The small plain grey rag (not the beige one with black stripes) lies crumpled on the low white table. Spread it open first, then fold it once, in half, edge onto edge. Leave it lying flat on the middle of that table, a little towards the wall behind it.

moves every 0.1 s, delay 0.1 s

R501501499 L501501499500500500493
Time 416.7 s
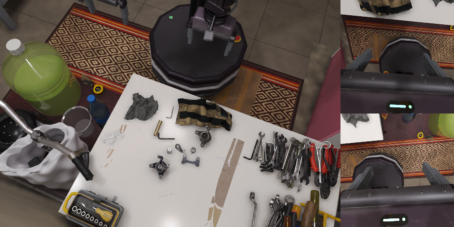C567 R454661403500600500407500537110e486608487 L534666377500600500407500537110e596608443

R495504496497501502500 L495506496498501501500
R486508491493502504500 L487513490496503503479
R479512487489502506500 L478521482492506506500
R475515484487503507500 L469527476489508508465
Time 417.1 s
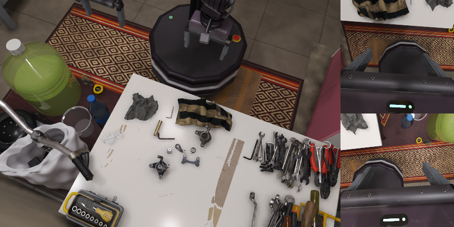C567 R448664399495599490408499539110e487608487 L528671373495600493409499542095e595608440

R473515484486504507500 L465531473487508509500
R473515483485503508500 L463532472487508510480
R473515484485503508500 L463532472486509510500
R473514484485504508500 L462531473486509510485
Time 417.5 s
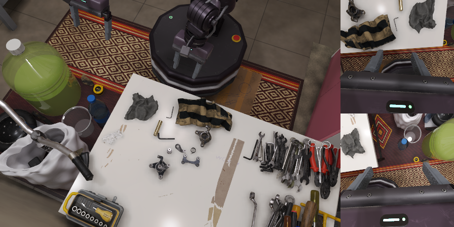C567 R436670392483594469410499544110e493608485 L512684361480595475416497554060e590609431

R473514483485504508500 L463531473487509510500
R472514483485504508500 L462531473487509510487
R473513484486503508500 L464529475487508509500
R476512486487503507500 L469525478488507508500
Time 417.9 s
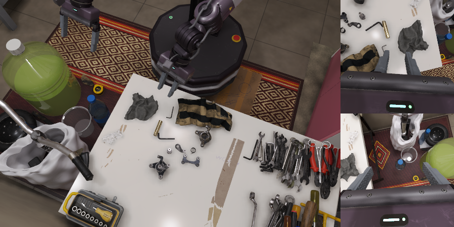C567 R424676385471582451413499549110e493608481 L496698349464585461424498565034e578607419

R479510487488503507500 L474521482490506507496
R483508490490503506500 L481515488493505505500
R488505493493502504500 L489509492496503503500
R495503497
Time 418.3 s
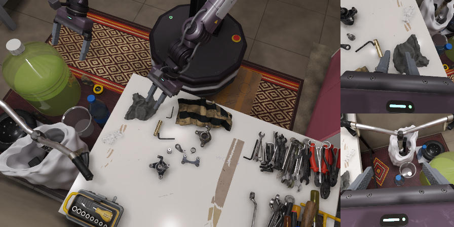C567 R416680380463571440415500553110e491609478 L488704343455577454429500570030e564602410

L499502499
hold
hold
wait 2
L501502499
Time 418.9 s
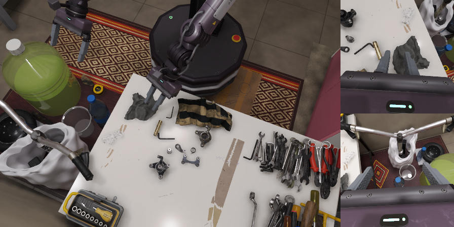C567 R416680380463571440415500553110e490609478 L487704343455577454429500570030e564601409

L501503499
hold
hold
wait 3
Le506505501
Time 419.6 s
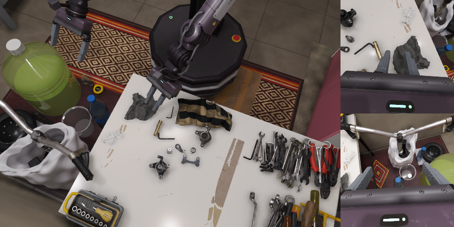C567 R416680380463571440415500553110e490609478 L487705343455577454429500570030e563601409

L500501500
Re500505502 L500501500e509510504
Re500507502 Le510512505
Re501508502 Le510513506
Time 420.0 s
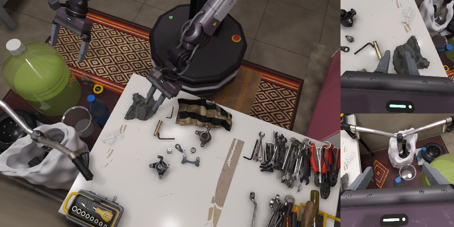C567 R416680380463571440415500553110e491611478 L487705343455577454429500570030e567605410

Re501509502 Le510513506
Re501510503 Le511515505
Re502511503 Le511516505
Re502512502 Le511517506
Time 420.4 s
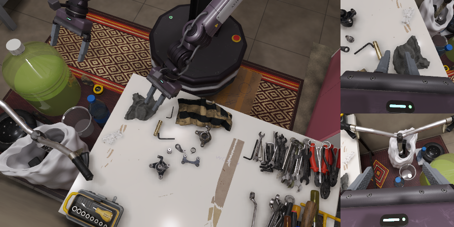C567 R416680380463571440415500553110e492615480 L487705343455577454429500570030e572611412

Re502514502 Le511518506
Re502515502 L501501499e511518505
Re502515502 L500500499e510519505
Re502517502 Le510520505
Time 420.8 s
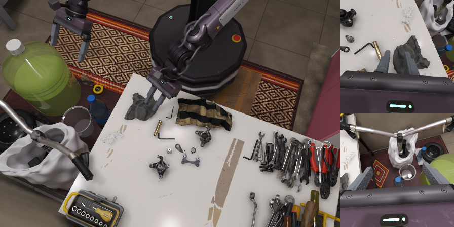C567 R416680380463571440415500553110e493622481 L487704343455577454429500570030e576620414

Re502518502 Le509520504
Re501518502 Le509521504
Re501519501 Le509521503
R500500499e501520501 Le508521503
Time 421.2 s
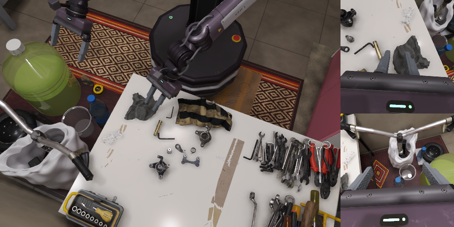C567 R416680380463571440415500553110e494630482 L487704343455577454429500570030e581629416

Re501520500 Le507521503
Re501520500 Le506521503
Re501520500 Le505521502
Re500520499 Le505521502
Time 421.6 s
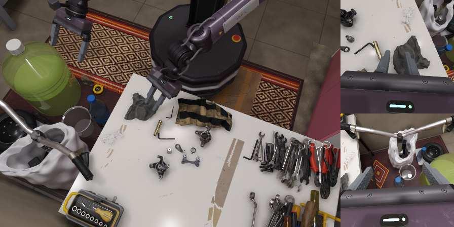C567 R416680380463571440415500553110e495639482 L487704343455577454429500570030e584638417

Re500520498 Le504521501
Re500520498 Le504520501
Re500520497 Le503520501
Re500520496 Le503520501
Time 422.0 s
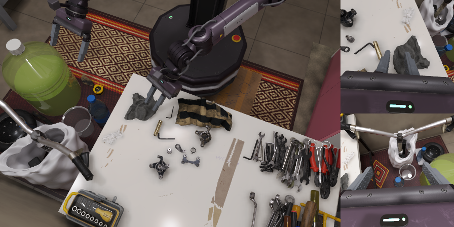C567 R416680380463571440415500553110e495648482 L487704343455577454429500570030e586648418

Re499520496 Le502520500
Re499520495 Le502520500
Re499520494 Le501520500
Re499520494 Le501520499
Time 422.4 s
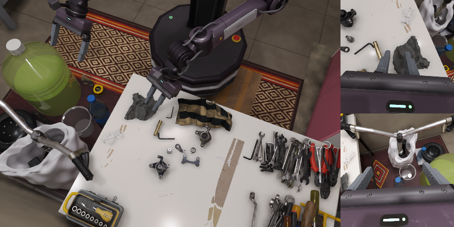C567 R416680380463571440415500553110e494657480 L487704343455577454429500570030e587657419

Re499520493 Le500520499
Re500520492 Le499520499
Re500520491 Le499520499
Re499521491 Le499520499
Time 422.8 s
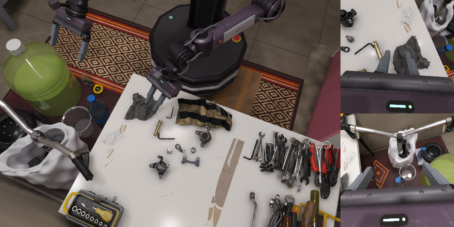C567 R416680380463571440415500553110e494666478 L487704343455577454429500570030e587666419

Re499521490 Le498520498
Re499520489 Le497520498
Re499520488 Le497519498
Re499520487 Le496519498
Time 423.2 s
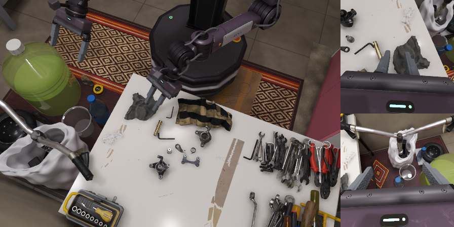C567 R416680380463571440415500553110e492676475 L487704343455577454429500570030e586675418

Re499520486 Le496519498
R501501499e499520486 Le495519497
Re499517487 Le496517497
Re498514488 L501502499e496514498
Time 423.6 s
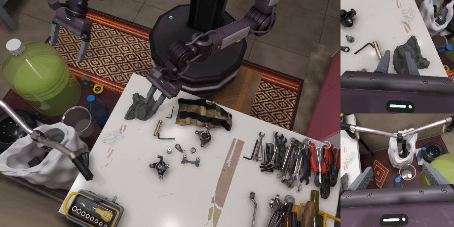C567 R416680380463571440415500553110e491684471 L487704343455577454429500570030e585683418

Re498512489 Le496512498
Re499510490 Le496510497
Re497510494 Le497509497
R501502500e499510492 Le497510497
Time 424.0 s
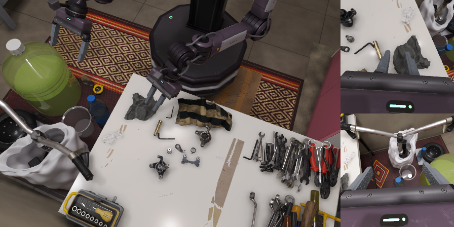C567 R416679380463570439415500552110e489689469 L487704343455577455429500570030e583688418

Re500509491 Le497509497
hold
Re503503492 Le498504498
hold
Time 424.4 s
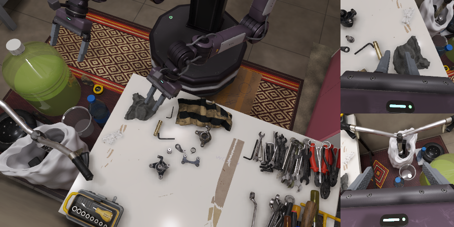C567 R416680380463571440415500553110e488692467 L487704343455577454429500570030e582690418

hold
hold
hold
L498511498503500497500
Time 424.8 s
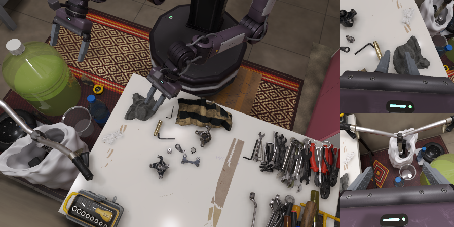C567 R416680380463571440415500553110e488692467 L487704343455577454429500570030e582691418

L495521495506500494500
L492526493508500492500
L493527493508500491500
L495522494506500494500
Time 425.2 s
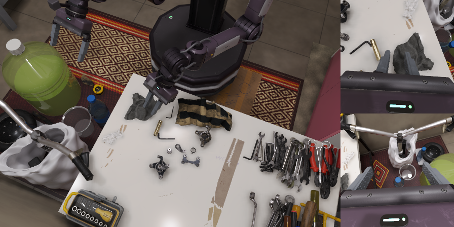C567 R416680380463571440415500553110e488692467 L485713340463585462429500570030e574689414

L497517496504500497500
L499514499502500498500
L500512500
L501512500
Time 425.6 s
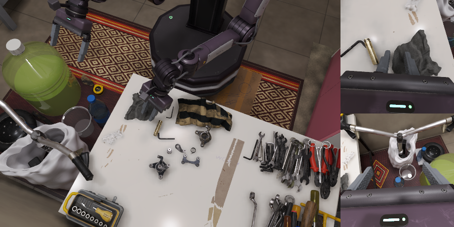C567 R416680380463571440415500553110e488692467 L483720339467588467429500570030e571688413

L501511500
L501508500
L501508500500500500485
hold
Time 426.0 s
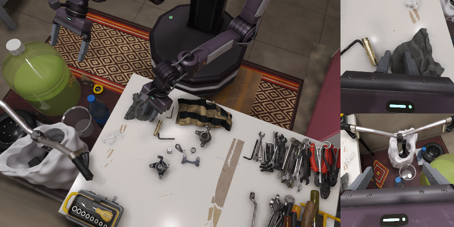C567 R416680380463571440415500553110e488692467 L483722339466588466429500570030e572688413

hold
hold
hold
hold
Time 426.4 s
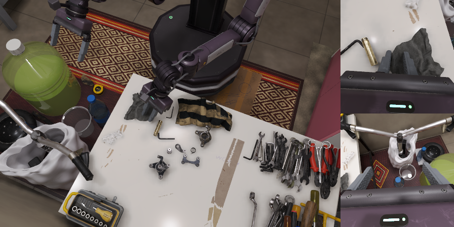C567 R416680380463571440415500553110e488692467 L483722339466588466429499570015e572688413

L503508499501500498492
L502508499501500498492
hold
hold
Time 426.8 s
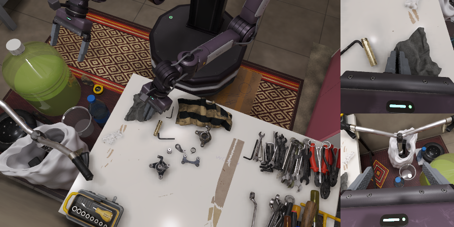C567 R416680380463571440415500553110e488692467 L483722339466588467429500570006e571688413

hold
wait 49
L500496503498500501500
L497483506496500503500
L493469506495500506495
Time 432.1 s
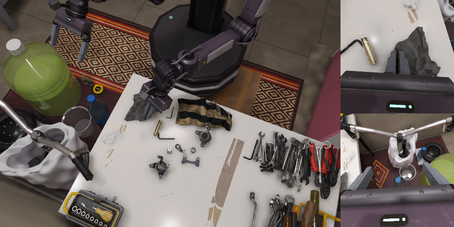C567 R416680380463571440415500553110e488692467 L482718340465586464429500571005e573689413

L494463505495499506500
L500460499494497505500
L506457492494494505500
L512457483495492505500
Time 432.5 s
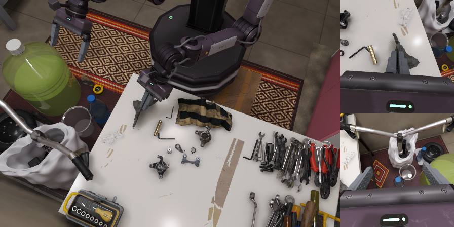C567 R416680380463571440415500553110e488692467 L482700340460579455426500567003e576688411

L516458476495490504500
L520464470496489504500
L522470466496488504500
L523480463498485503500
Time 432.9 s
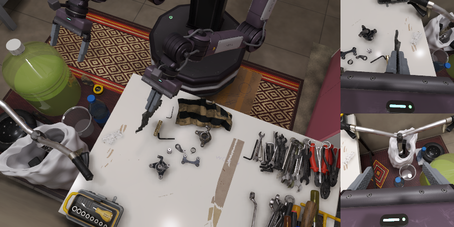C567 R416680380463571440415500553110e488692467 L490683328463574443416500554003e578685403

L523488461499483503500
L524495459500482502500
L525498458500482502500
L525500457500482503500
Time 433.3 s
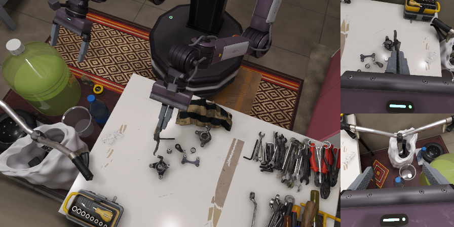C567 R416680380463571440415500553110e488692467 L501680310477572435404496529003e580680392

L525501457500482503500
L525500458501482502500
L526500458501482502500
L526501458500482502500
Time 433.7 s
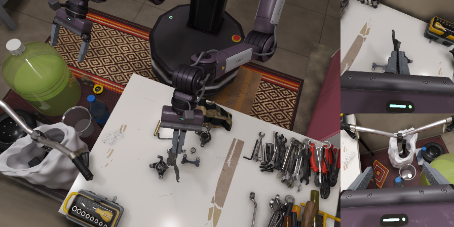C567 R416680380463571440415500553110e488692467 L512679291493573432400493502003e579673383

L525502459500482503500
L523506461500484504500
L522511463501486505500
L521516465501488506500
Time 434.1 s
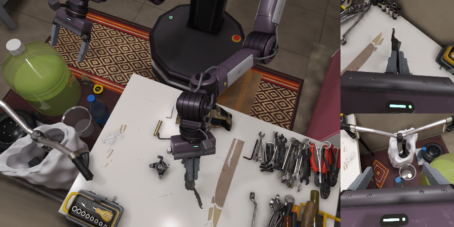C567 R416680380463571440415500553110e488692467 L523682273507573432404487477003e575665377

L519519468501489507500
L515518476501492506500
L510513483500495505500
L505507491
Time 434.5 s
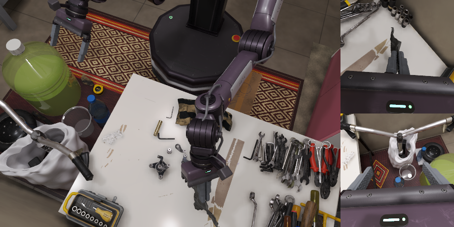C567 R416680380463571440415500553110e488692467 L530688262509575434409479464003e570661374

L502503498500499501500
hold
hold
hold
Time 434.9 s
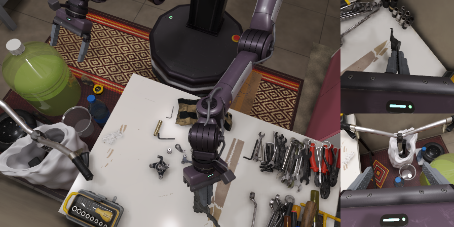C567 R416680380463571440415500553110e488692467 L531689261509575434410478463003e570661374

hold
L501500500
hold
hold
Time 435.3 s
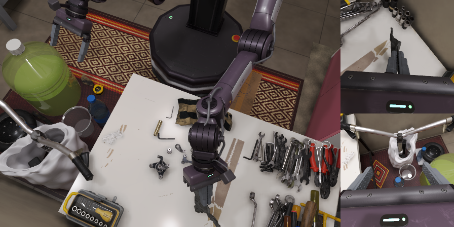C567 R416680380463571440415500553110e488692467 L531689261509575434409479463003e570661374

hold
L503513501500500501500
L506525503501501502500
L511530506501502503500
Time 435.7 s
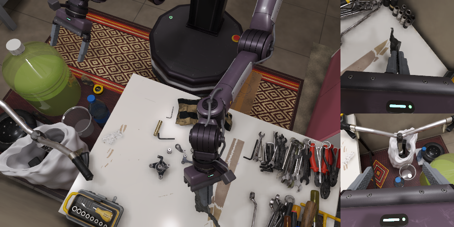C567 R416680380463571440415500553110e488692467 L532694262507576435409478464003e571663376

L515527508501502503500
L518526510501501504500
L520524512501501504500
L521523513501502504500
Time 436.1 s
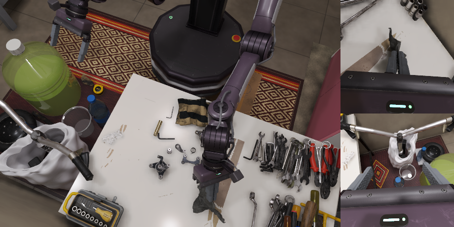C567 R416680380463571440415500553110e488692467 L539705266502577436410473466003e576672383

L521522512501502504500
L519520511501502505500e511516516
L518518510501502505500e509515516
L518517510501502504500e506513516
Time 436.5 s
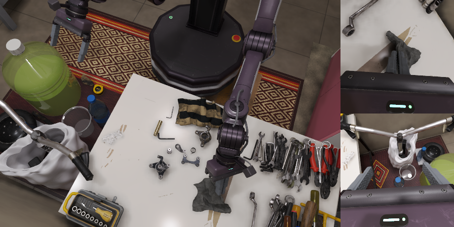C567 R416680380463571440415500553110e488692467 L548714272494578437411468468003e581680391

L518515511501502504500e505511516
L518512511501501503500
L518510510501500502500
L516507509500500501500
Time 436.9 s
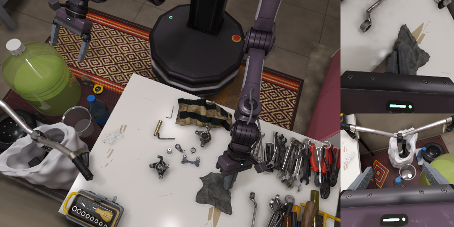C567 R416680380463571440415500553110e488692467 L555719277490578438412464470003e583684398

L514504508500500500513
L508503505500500500500
L503502501
hold
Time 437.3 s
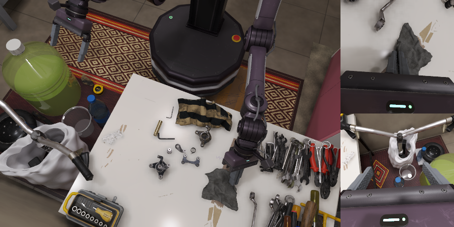C567 R416680380463571440415500553110e488692467 L559720279489578438412464470013e584686401

hold
hold
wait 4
L501493500503497496500
L500486500505494492500
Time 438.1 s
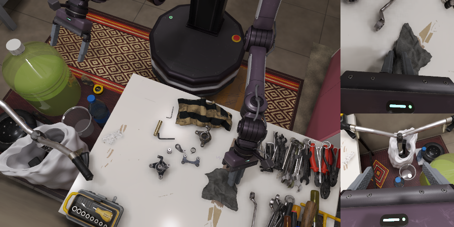C567 R416680380463571440415500553110e488692467 L559719279493579439411467468016e585685399

L493489496506493490500
L485497491507493489505
L478501486507492489500
L475504484507492489508
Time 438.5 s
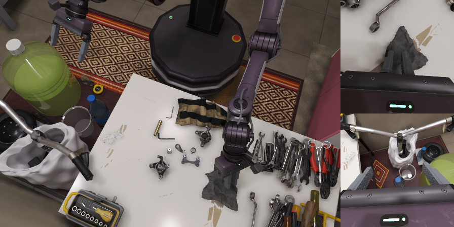C567 R416680380463571440415500553110e488692467 L553716275512585448412485455016e583676385

L477505485506493490500
L480505488505494491500
L486507492504496494500
L493511496502498497500e481475490
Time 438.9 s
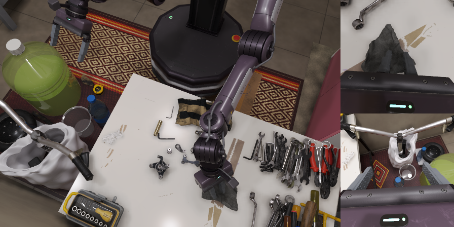C567 R416680380463571440415500553110e488692467 L544717269528586457416501446024e568658373

L497515498e491486495
L499515499e492491497
L499511500500500501514e494495499
L500507501e496499500
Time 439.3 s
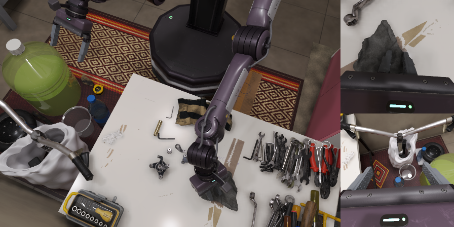C567 R416680380463571440415500553110e488692467 L543722269529585457416501445024e564653371

Le498501500
hold
L502507501
hold
L503507502502501500515
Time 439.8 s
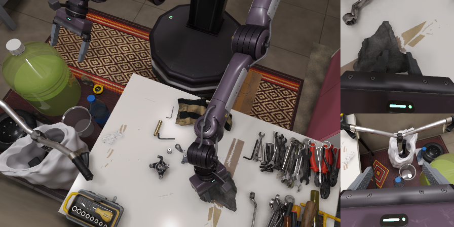C567 R416680380463571440415500553110e488692467 L543722269529585457416500445037e564653371

L506507504
L508507505501500499515
L510507506
L509507506501500500515
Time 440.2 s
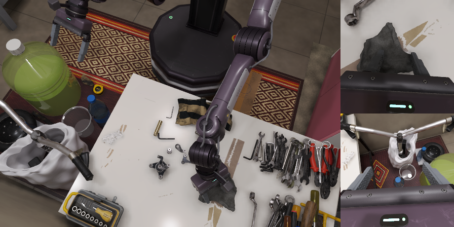C567 R416680380463571440415500553110e488692467 L544722270529585456416501446066e568658373

L510507506
L509506506502500499516
L510506506
L509506506501500499515
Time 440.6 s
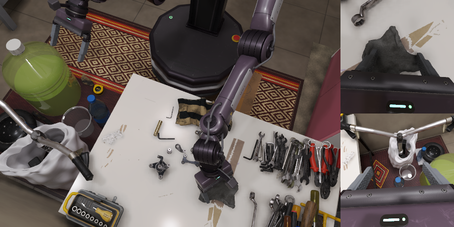C567 R416680380463571440415500553110e488692467 L547722272529586457416501446094e572663375

L509506506
L509506506
L510506506
L508501505
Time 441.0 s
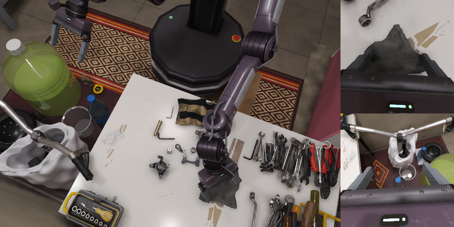C567 R416680380463571440415500553110e488692467 L550722274529585456416500446108e576666377

L505492503
L502486501501504500490
L500488500501512500500
L499493500501516500481
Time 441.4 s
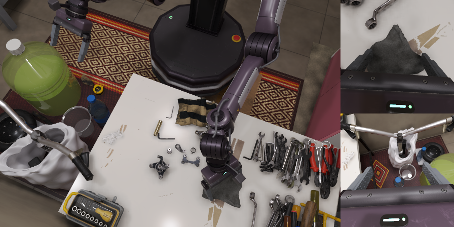C567 R416680380463571440415500553110e488692467 L551717275526586456413501450107e580669378

L499494500500517500500
L499494500499517501472
L499494500500518501500
L498494500500518500489
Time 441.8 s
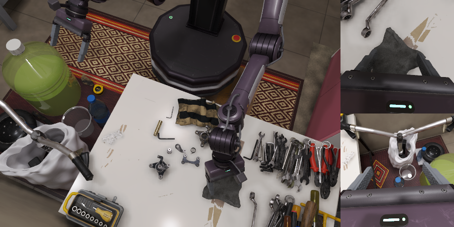C567 R416680380463571440415500553110e488692467 L551714275514586451403501475079e584673383

L498494501500517500500
L499494502500517500491
L499494501500517501500
L498495501500517501490
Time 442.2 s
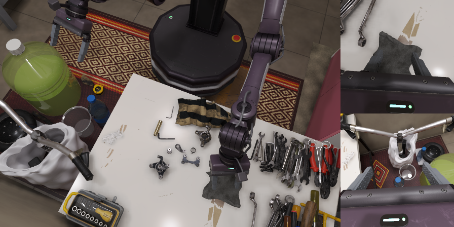C567 R416680380463571440415500553110e488692467 L550711275500586449400501502060e585676386

L498494501500517501500
L499494501500517500491
L498494502500517500500e496498498
L498494502500517501490e495497496
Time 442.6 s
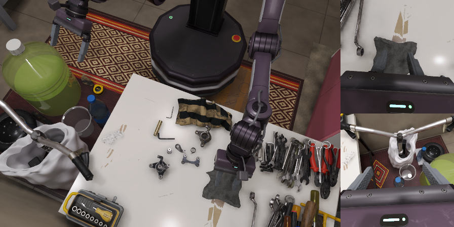C567 R416680380463571440415500553110e488692467 L549708276486586451404501528041e583676386

L499494502500517501500
L498495502500516500493
L498496502500514500500
L499497501500510500500
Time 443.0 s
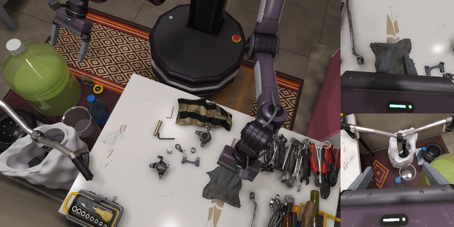C567 R416680380463571440415500553110e488692467 L548705277474586456414500551024e580674384

L500499500501505500500
hold
hold
hold
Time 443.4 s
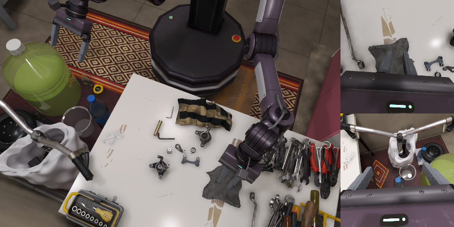C567 R416680380463571440415500553110e488692467 L547704277471586458418500557024e580673383

hold
L497511494501496499500
L492522487502493498500
L489528482503492498500
L488530481503491497500
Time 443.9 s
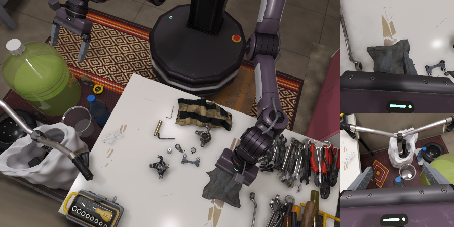C567 R416680380463571440415500553110e488692467 L545710273475588458414500552024e581670379

L493526486502493498500
L497519493500497499500
L499516498
L500514499500499500514
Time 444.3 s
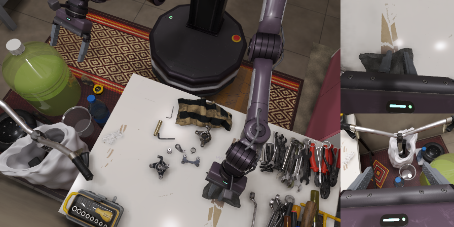C567 R416680380463571440415500553110e488692467 L542720268481589459411502545024e579665375

L500509499
hold
hold
hold
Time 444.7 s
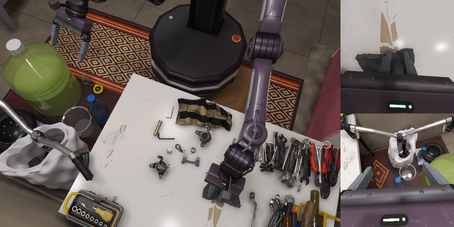C567 R416680380463571440415500553110e488692467 L542722268481589458410501544037e579664375

hold
L501507502500500500514
L503507500
L506507499501501499515
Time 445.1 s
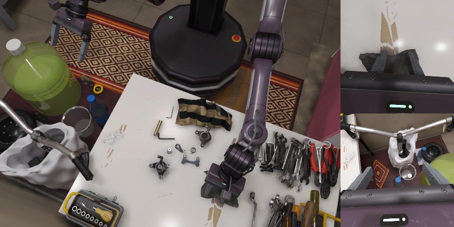C567 R416680380463571440415500553110e488692467 L542722267481589458410501544051e579665375

L508507498
L507507498501500499515
L509507497
L508507498501501499515
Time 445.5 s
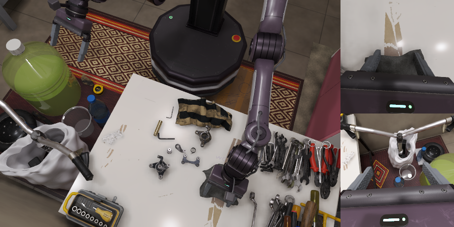C567 R416680380463571440415500553110e488692467 L545722266481589458410501544079e580663374

L509506497
L508506497500500499515
L509506497
L508506498
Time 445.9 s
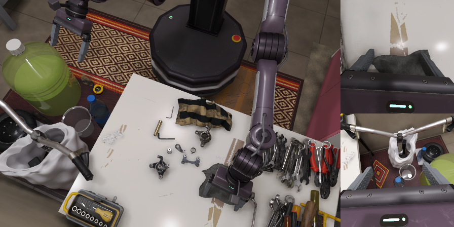C567 R416680380463571440415500553110e488692467 L548722265480589458410501544107e581662373

L509506497
L508505497
L506498499
L504490502500500499479
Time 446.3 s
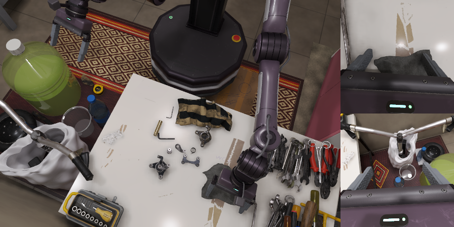C567 R416680380463571440415500553110e488692467 L551722264480589459410501544107e582661372

L501488506500502500500
L500494510500503500460
L501499513500503500464
L501499514501504501460
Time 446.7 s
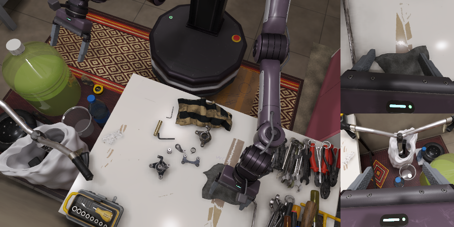C567 R416680380463571440415500553110e488692466 L551718267479589460412501547080e583666376

L500500514501504501472
L500500514501504501466
L500501514501504501500
L500502513500503501488
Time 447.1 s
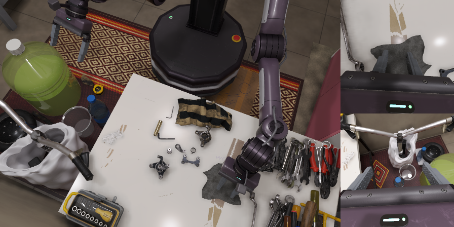C567 R416680380463571440415500553110e488692466 L551717273476589462415499552025e584671380

L500507510500502501500
L501511506
L501515503
L500514500500501500512
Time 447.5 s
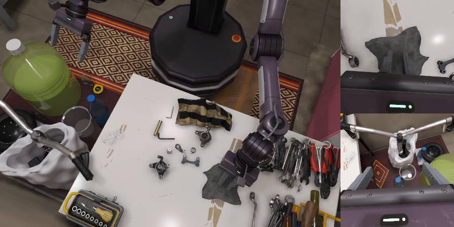C567 R416680380463571440415500553110e488692466 L551720277474589463416498554020e584674383

L500509500
hold
L501507501
hold
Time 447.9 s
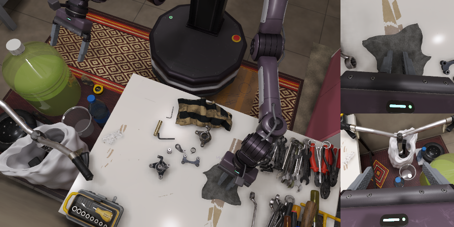C567 R416680380463571440415500553110e488692467 L551722277474589462417499555026e585674383

hold
L501507501501499500513
L499507502
L497507504502500500513
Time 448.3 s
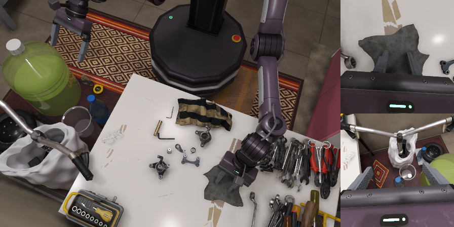C567 R416680380463571440415500553110e488692467 L551722277474589462416499555044e585674383

L495507505
L495507505501500500512
L494506506
L495506505
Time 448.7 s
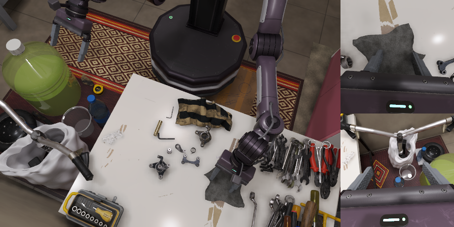C567 R416680380463571440415500553110e488692467 L548722279474589462416499555068e584675384

L494506505
L494505505
L495497503
L497489501501499501490
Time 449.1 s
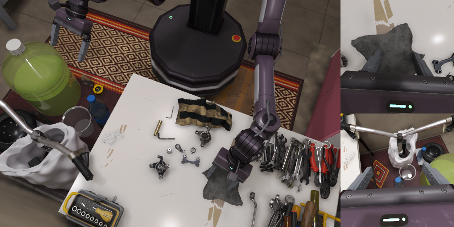C567 R416680380463571440415500553110e488692467 L546722281474589462416499555068e583676385

L496482497500495500490
L494481495500491500465
L492482495500488500500
L493483494500488499467
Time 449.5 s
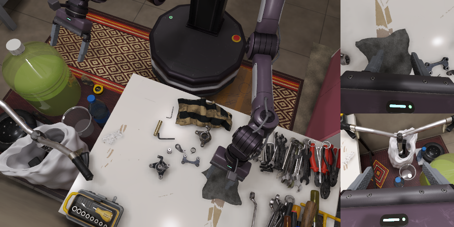C567 R416680380463571440415500553110e488692466 L544714279478589460411499546045e581675385

L493486495500490499500
L495488496500491500500
L497493497
L499499498500498500500
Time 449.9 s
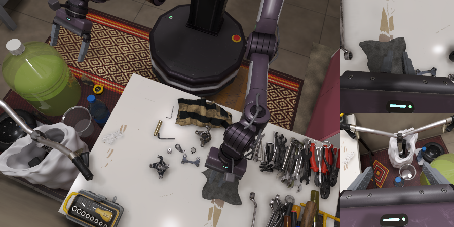C567 R416680380463571440415500553110e488692467 L541707277485589457405500533020e579673383

L501502500
hold
L500503500
L494510497499496499500
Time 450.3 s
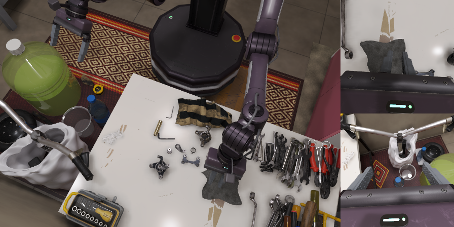C567 R416680380463571440415500553110e488692467 L541707277486589457405500532020e579673383

L488517493499492498500
L485523490499489497500
L485524490499489497500
L490521494499492498500
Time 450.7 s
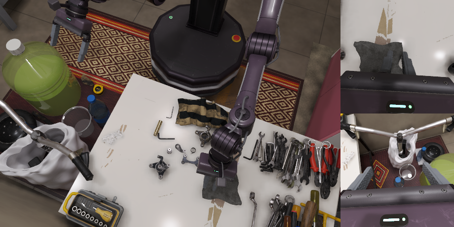C567 R416680380463571440415500553110e488692467 L536715274495589455402504519020e577668378

L495516497
L499514499
L500513500500500500500
L501509500
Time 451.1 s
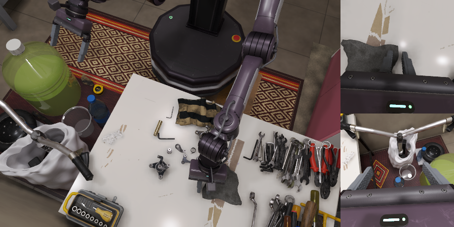C567 R416680380463571440415500553110e488692467 L533722272498589454401505514020e575667377

hold
L501506500501500500495
hold
hold
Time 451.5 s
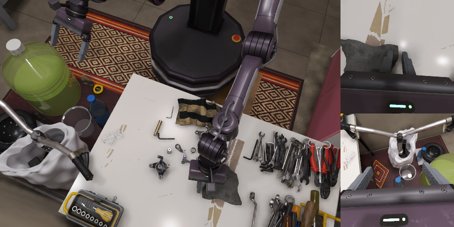C567 R416680380463571440415500553110e488692467 L533722272498589454401505514020e575667377

hold
hold
hold
L502506501500500500495
L503506501
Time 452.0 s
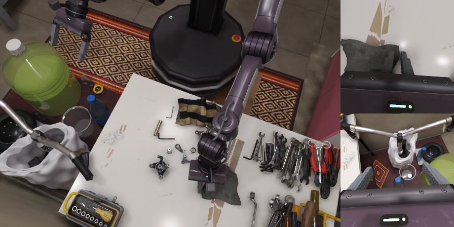C567 R416680380463571440415500553110e488692467 L533722272498589454401505514011e575667377

L503507501501500500496
L504507500
L504507500
L505507500
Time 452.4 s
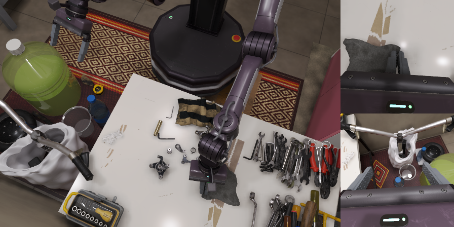C567 R416680380463571440415500553110e488692467 L534722272498589454401505514004e575667377

L506507501
L506507501
L505507501
hold
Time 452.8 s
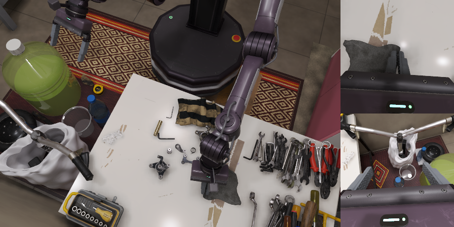C567 R416680380463571440415500553110e488692467 L535722272498589454401505514004e576667378

hold
hold
L505500504502503505500
L509493507503505509500
L513488508502506510495
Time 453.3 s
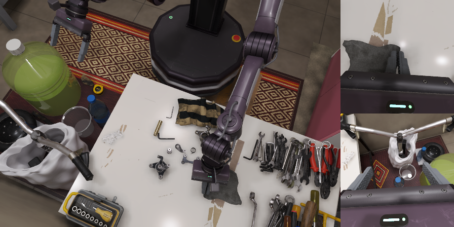C567 R416680380463571440415500553110e488693467 L537721273493589455401500517003e578670380

L514487509502505510500
L517490510502504509500
L519492509501504508500
L521495507501504507500
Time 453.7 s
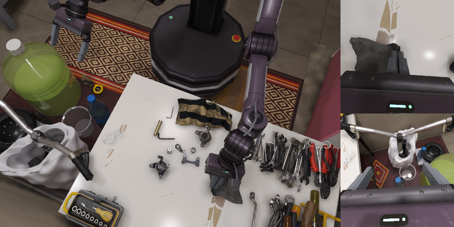C567 R416680380463571440415500553110e488692466 L543716277477588458404486524002e579676386

L521496503502503506500
L520496498501502504500
L518496493500500503500
L510492488500497500500
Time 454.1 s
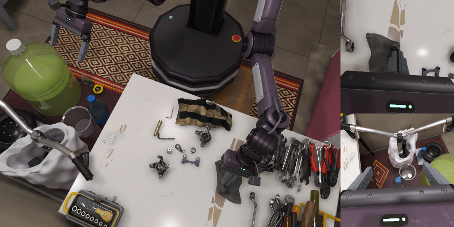C567 R416680380463571440415500553110e488692466 L552713278468586461406478527002e579675385

L501489484500494498500
L496490484500492497500
L494493486500492497500
L496496491
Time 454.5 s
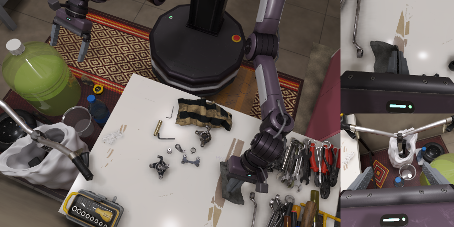C567 R416680380463571440415500553110e488692467 L552709271474587458404480518002e580671380

hold
hold
hold
hold
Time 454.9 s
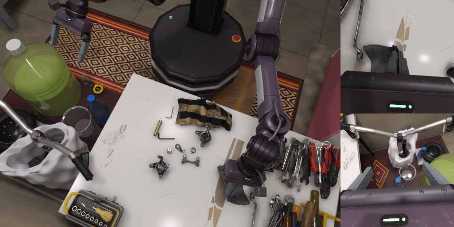C567 R416680380463571440415500553110e488692467 L552708270476587457403481516002e580670380

L508504498500497500500
L515507496500494500500
L519508496500494499500
L519508496500494499500
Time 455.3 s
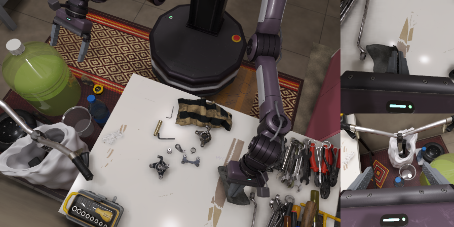C567 R416680380463571440415500553110e488692467 L556709269479587456402482511002e582671380

L518510496500494499500
L516512497500494500500
L514515498500496500500
L512517498500497500500
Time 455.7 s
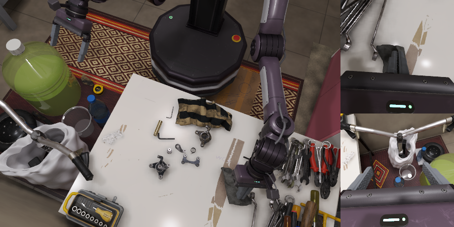C567 R416680380463571440415500553110e488692467 L563714268484588455402483502002e585671381

L509517499500498500500
L507515499500498500500
L504509499
hold
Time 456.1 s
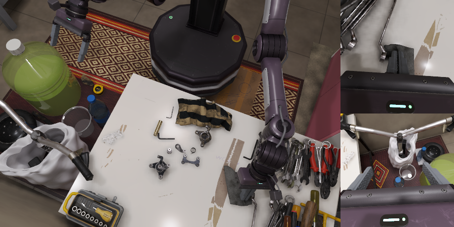C567 R416680380463571440415500553110e488692466 L567720267485588454401483499002e586672381

hold
L501502500
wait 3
L500501498
L500501496500500500510
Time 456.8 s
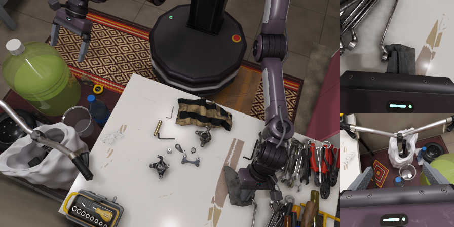C567 R416680380463571440415500553110e488692467 L567720267485588454401483499002e586671381

L500501496
hold
L498501500
L497501500
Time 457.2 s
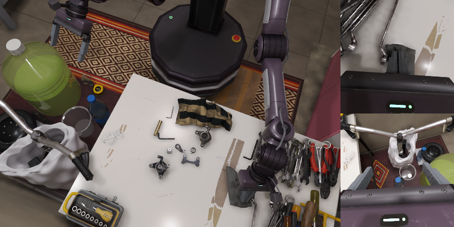C567 R416680380463571440415500553110e488692467 L567720266485588454401483499002e586671380

L498501500
L499501500
hold
L500500500
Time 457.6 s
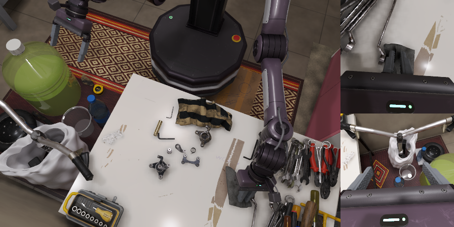C567 R416680380463571440415500553110e488692467 L566720266485588454401483499012e586671380

L500492501
L499484503500500499500
L495482511500500494500
L490484519500501489500
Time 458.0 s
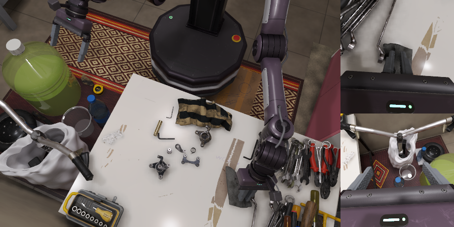C567 R416680380463571440415500553110e488692466 L565715267487588454401485499012e586672381

L489488519500501489500
L492492514500500492500
L497497507500500496500
L500500502
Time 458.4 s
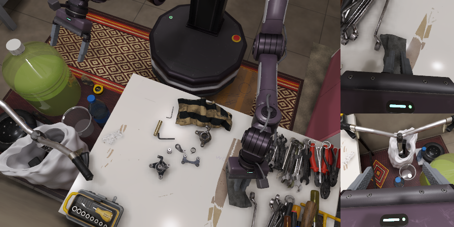C567 R416680380463571440415500553110e488692467 L560710275499589454400499500012e587675385

L501501500501500500500
hold
L500501500500500500500
hold
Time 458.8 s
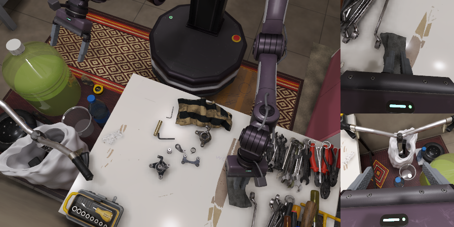C567 R416680380463571440415500553110e488692467 L561710275500589455400500500012e587675384

L501503498
L500508491500499497500
L499513485500498494500
L499516484500498493500
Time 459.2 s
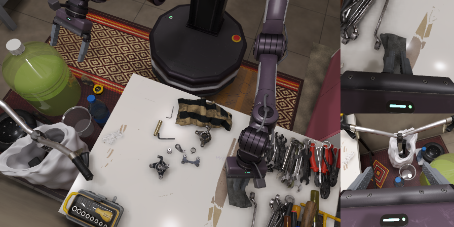C567 R416680380463571440415500553110e488692467 L560712272504589455400503499012e587672381

L500516487500498494500
L501515492
L501515497
L500514500
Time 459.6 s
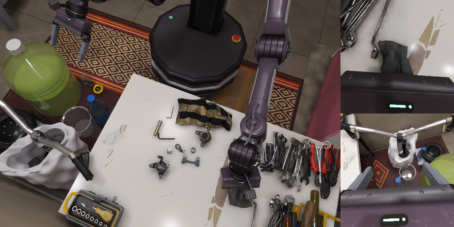C567 R416680380463571440415500553110e488692467 L560719268511589455401510496012e585667377

L499512500
L492508498
L484506496
L482507496
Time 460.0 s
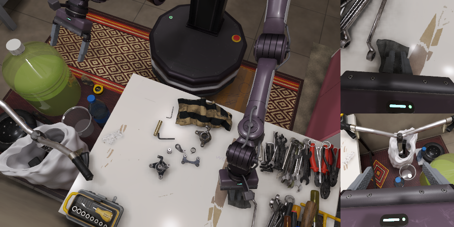C567 R416680380463571440415500553110e488692467 L558721267510589455401510496011e583665375

L484508497500500500515
L491508499
hold
hold
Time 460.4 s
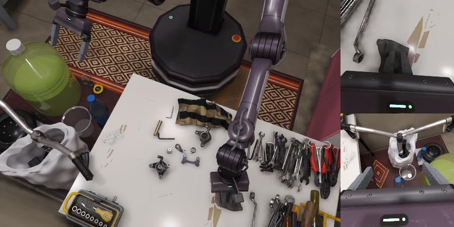C567 R416680380463571440415500553110e488692467 L553721265510588454401510496011e580663373

hold
hold
L501508502501501499515
L504508502
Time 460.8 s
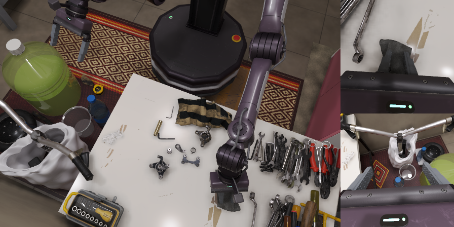C567 R416680380463571440415500553110e488692467 L553721265510588454401509496032e580663374

L506509502502500500515
L509508502
L509508502
L510508502
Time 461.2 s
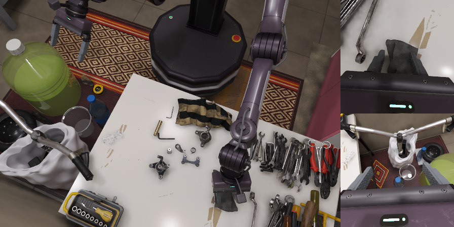C567 R416680380463571440415500553110e488692467 L555721265509588454400508496054e581664374

L510506502501500498500
L508498503
L503490506501501499488
L495483516501506502500
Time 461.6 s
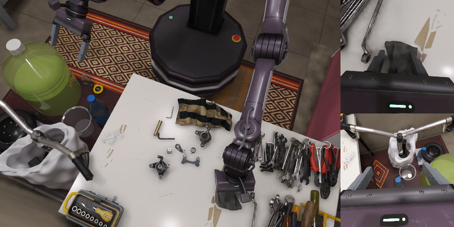C567 R416680380463571440415500553110e488693467 L557720266510589455401510497054e584666376

L491482529501510504475
L491483536501512505500
L491484537501512505490
L494488529500509504500
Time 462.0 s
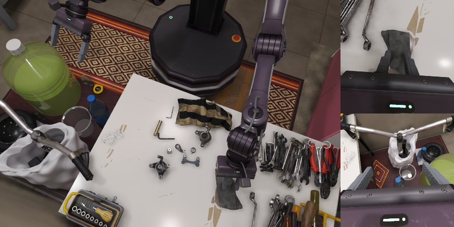C567 R416680380463571440415500553110e488692466 L553711279498589455401503512024e586678388

L497493519500505503500
L499498509
L500500503501501500500
hold
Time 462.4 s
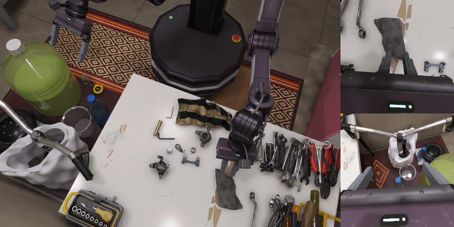C567 R416680380463571440415500553110e488692466 L552708286492589455402500519024e584681393

hold
L498507497500507501500
L496512495500513501500e498496495
L496513494500515500500e499495492
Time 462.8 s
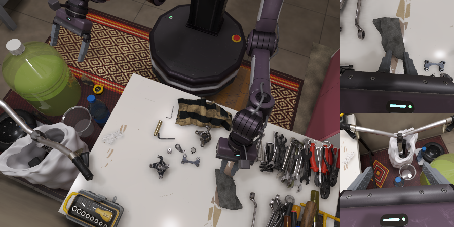C567 R416680380463571440415500553110e488692467 L551710285488589457403499526024e583680391

L497513494500515500500
L496515496500512500500
L498514497500508500500
L500515498
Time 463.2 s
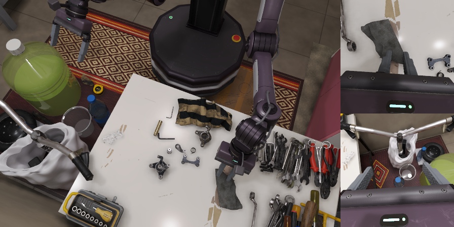C567 R416680380463571440415500553110e488693466 L549716283480589460410500545024e583678389

L500515499
L500515500
L500513499500501500500
L493508495499505500500
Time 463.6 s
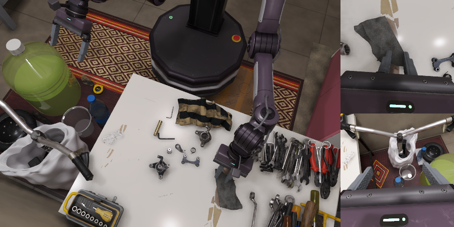C567 R416680380463571440415500553110e488693466 L549722283479589460411500546024e585678388

L484506492500508500500
L478506489501511500500
L475506488501513500500
L474506490500513500500
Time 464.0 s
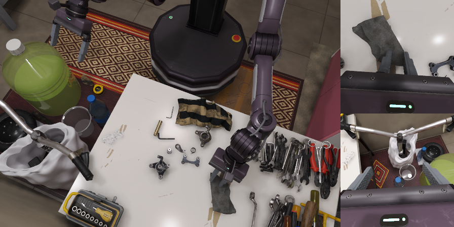C567 R416680380463571440415500553110e488693466 L542722278474589463418500558024e581672381

L472506493500513500500
L472506496501512500500
L472506498501512500500
L476506499501510500500
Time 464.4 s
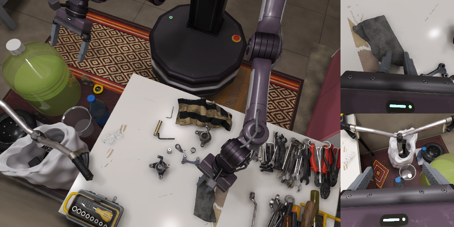C567 R416680380463571440415500553110e488693467 L530722275467589468431500572024e576662373

L481506500500508500500
L489506501500505500500
hold
hold
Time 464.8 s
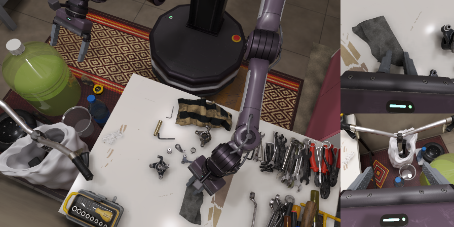C567 R416680380463571440415500553110e488693466 L523722274464589471438500579024e574657370

hold
L501495502
L502484503501499500518
L509475507499497502500
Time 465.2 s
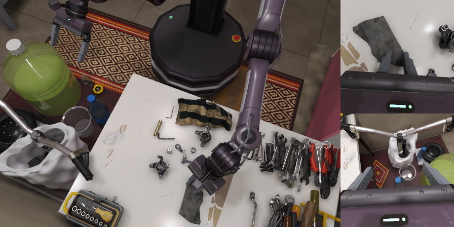C567 R416680380463571440415500553110e488693466 L524718275464589472438500578024e574659371

L517472513498495503538
L524472517497493503500
L525471519497492503540
L526472520497492503533
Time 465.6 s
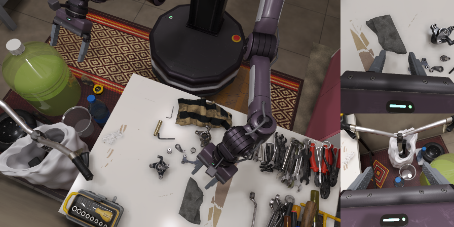C567 R416680380463571440415500553110e488693466 L532705282464586464430500572064e577672382

L525472519497492504538
L525472519497492504500
L525474518497492503517
L520481514498494502500
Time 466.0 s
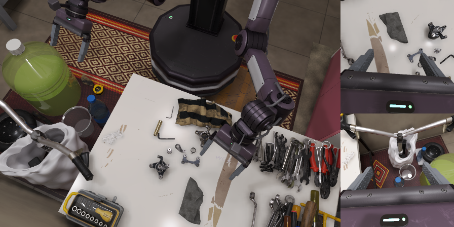C567 R416680380463571440415500553110e488693466 L543692291464582455422500563110e571678391

L512489509499496501500
L506496504500498501500
L502500501
hold
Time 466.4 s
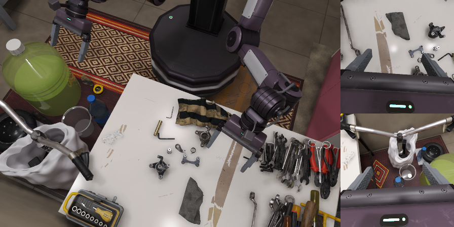C567 R416680380463571440415500553110e488693466 L546689293465581453420500560110e567678392

hold
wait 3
L500501499
hold
hold
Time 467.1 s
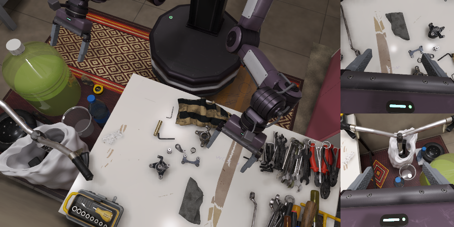C567 R416680380463571440415500553110e488693466 L546689293465581453420500560110e567678392

hold
hold
hold
hold
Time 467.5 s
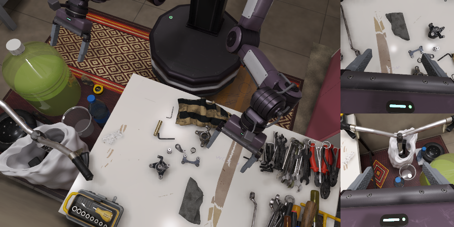C567 R416680380463571440415500553110e488693466 L546689293465581453420500560110e567678392

hold
hold
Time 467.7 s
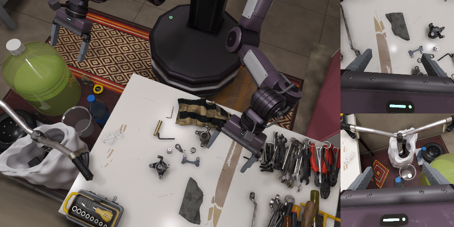C567 R416680380463571440415500553110e488693466 L546689293465581453420500560110e567678392

hold
hold
hold
L500501500
done
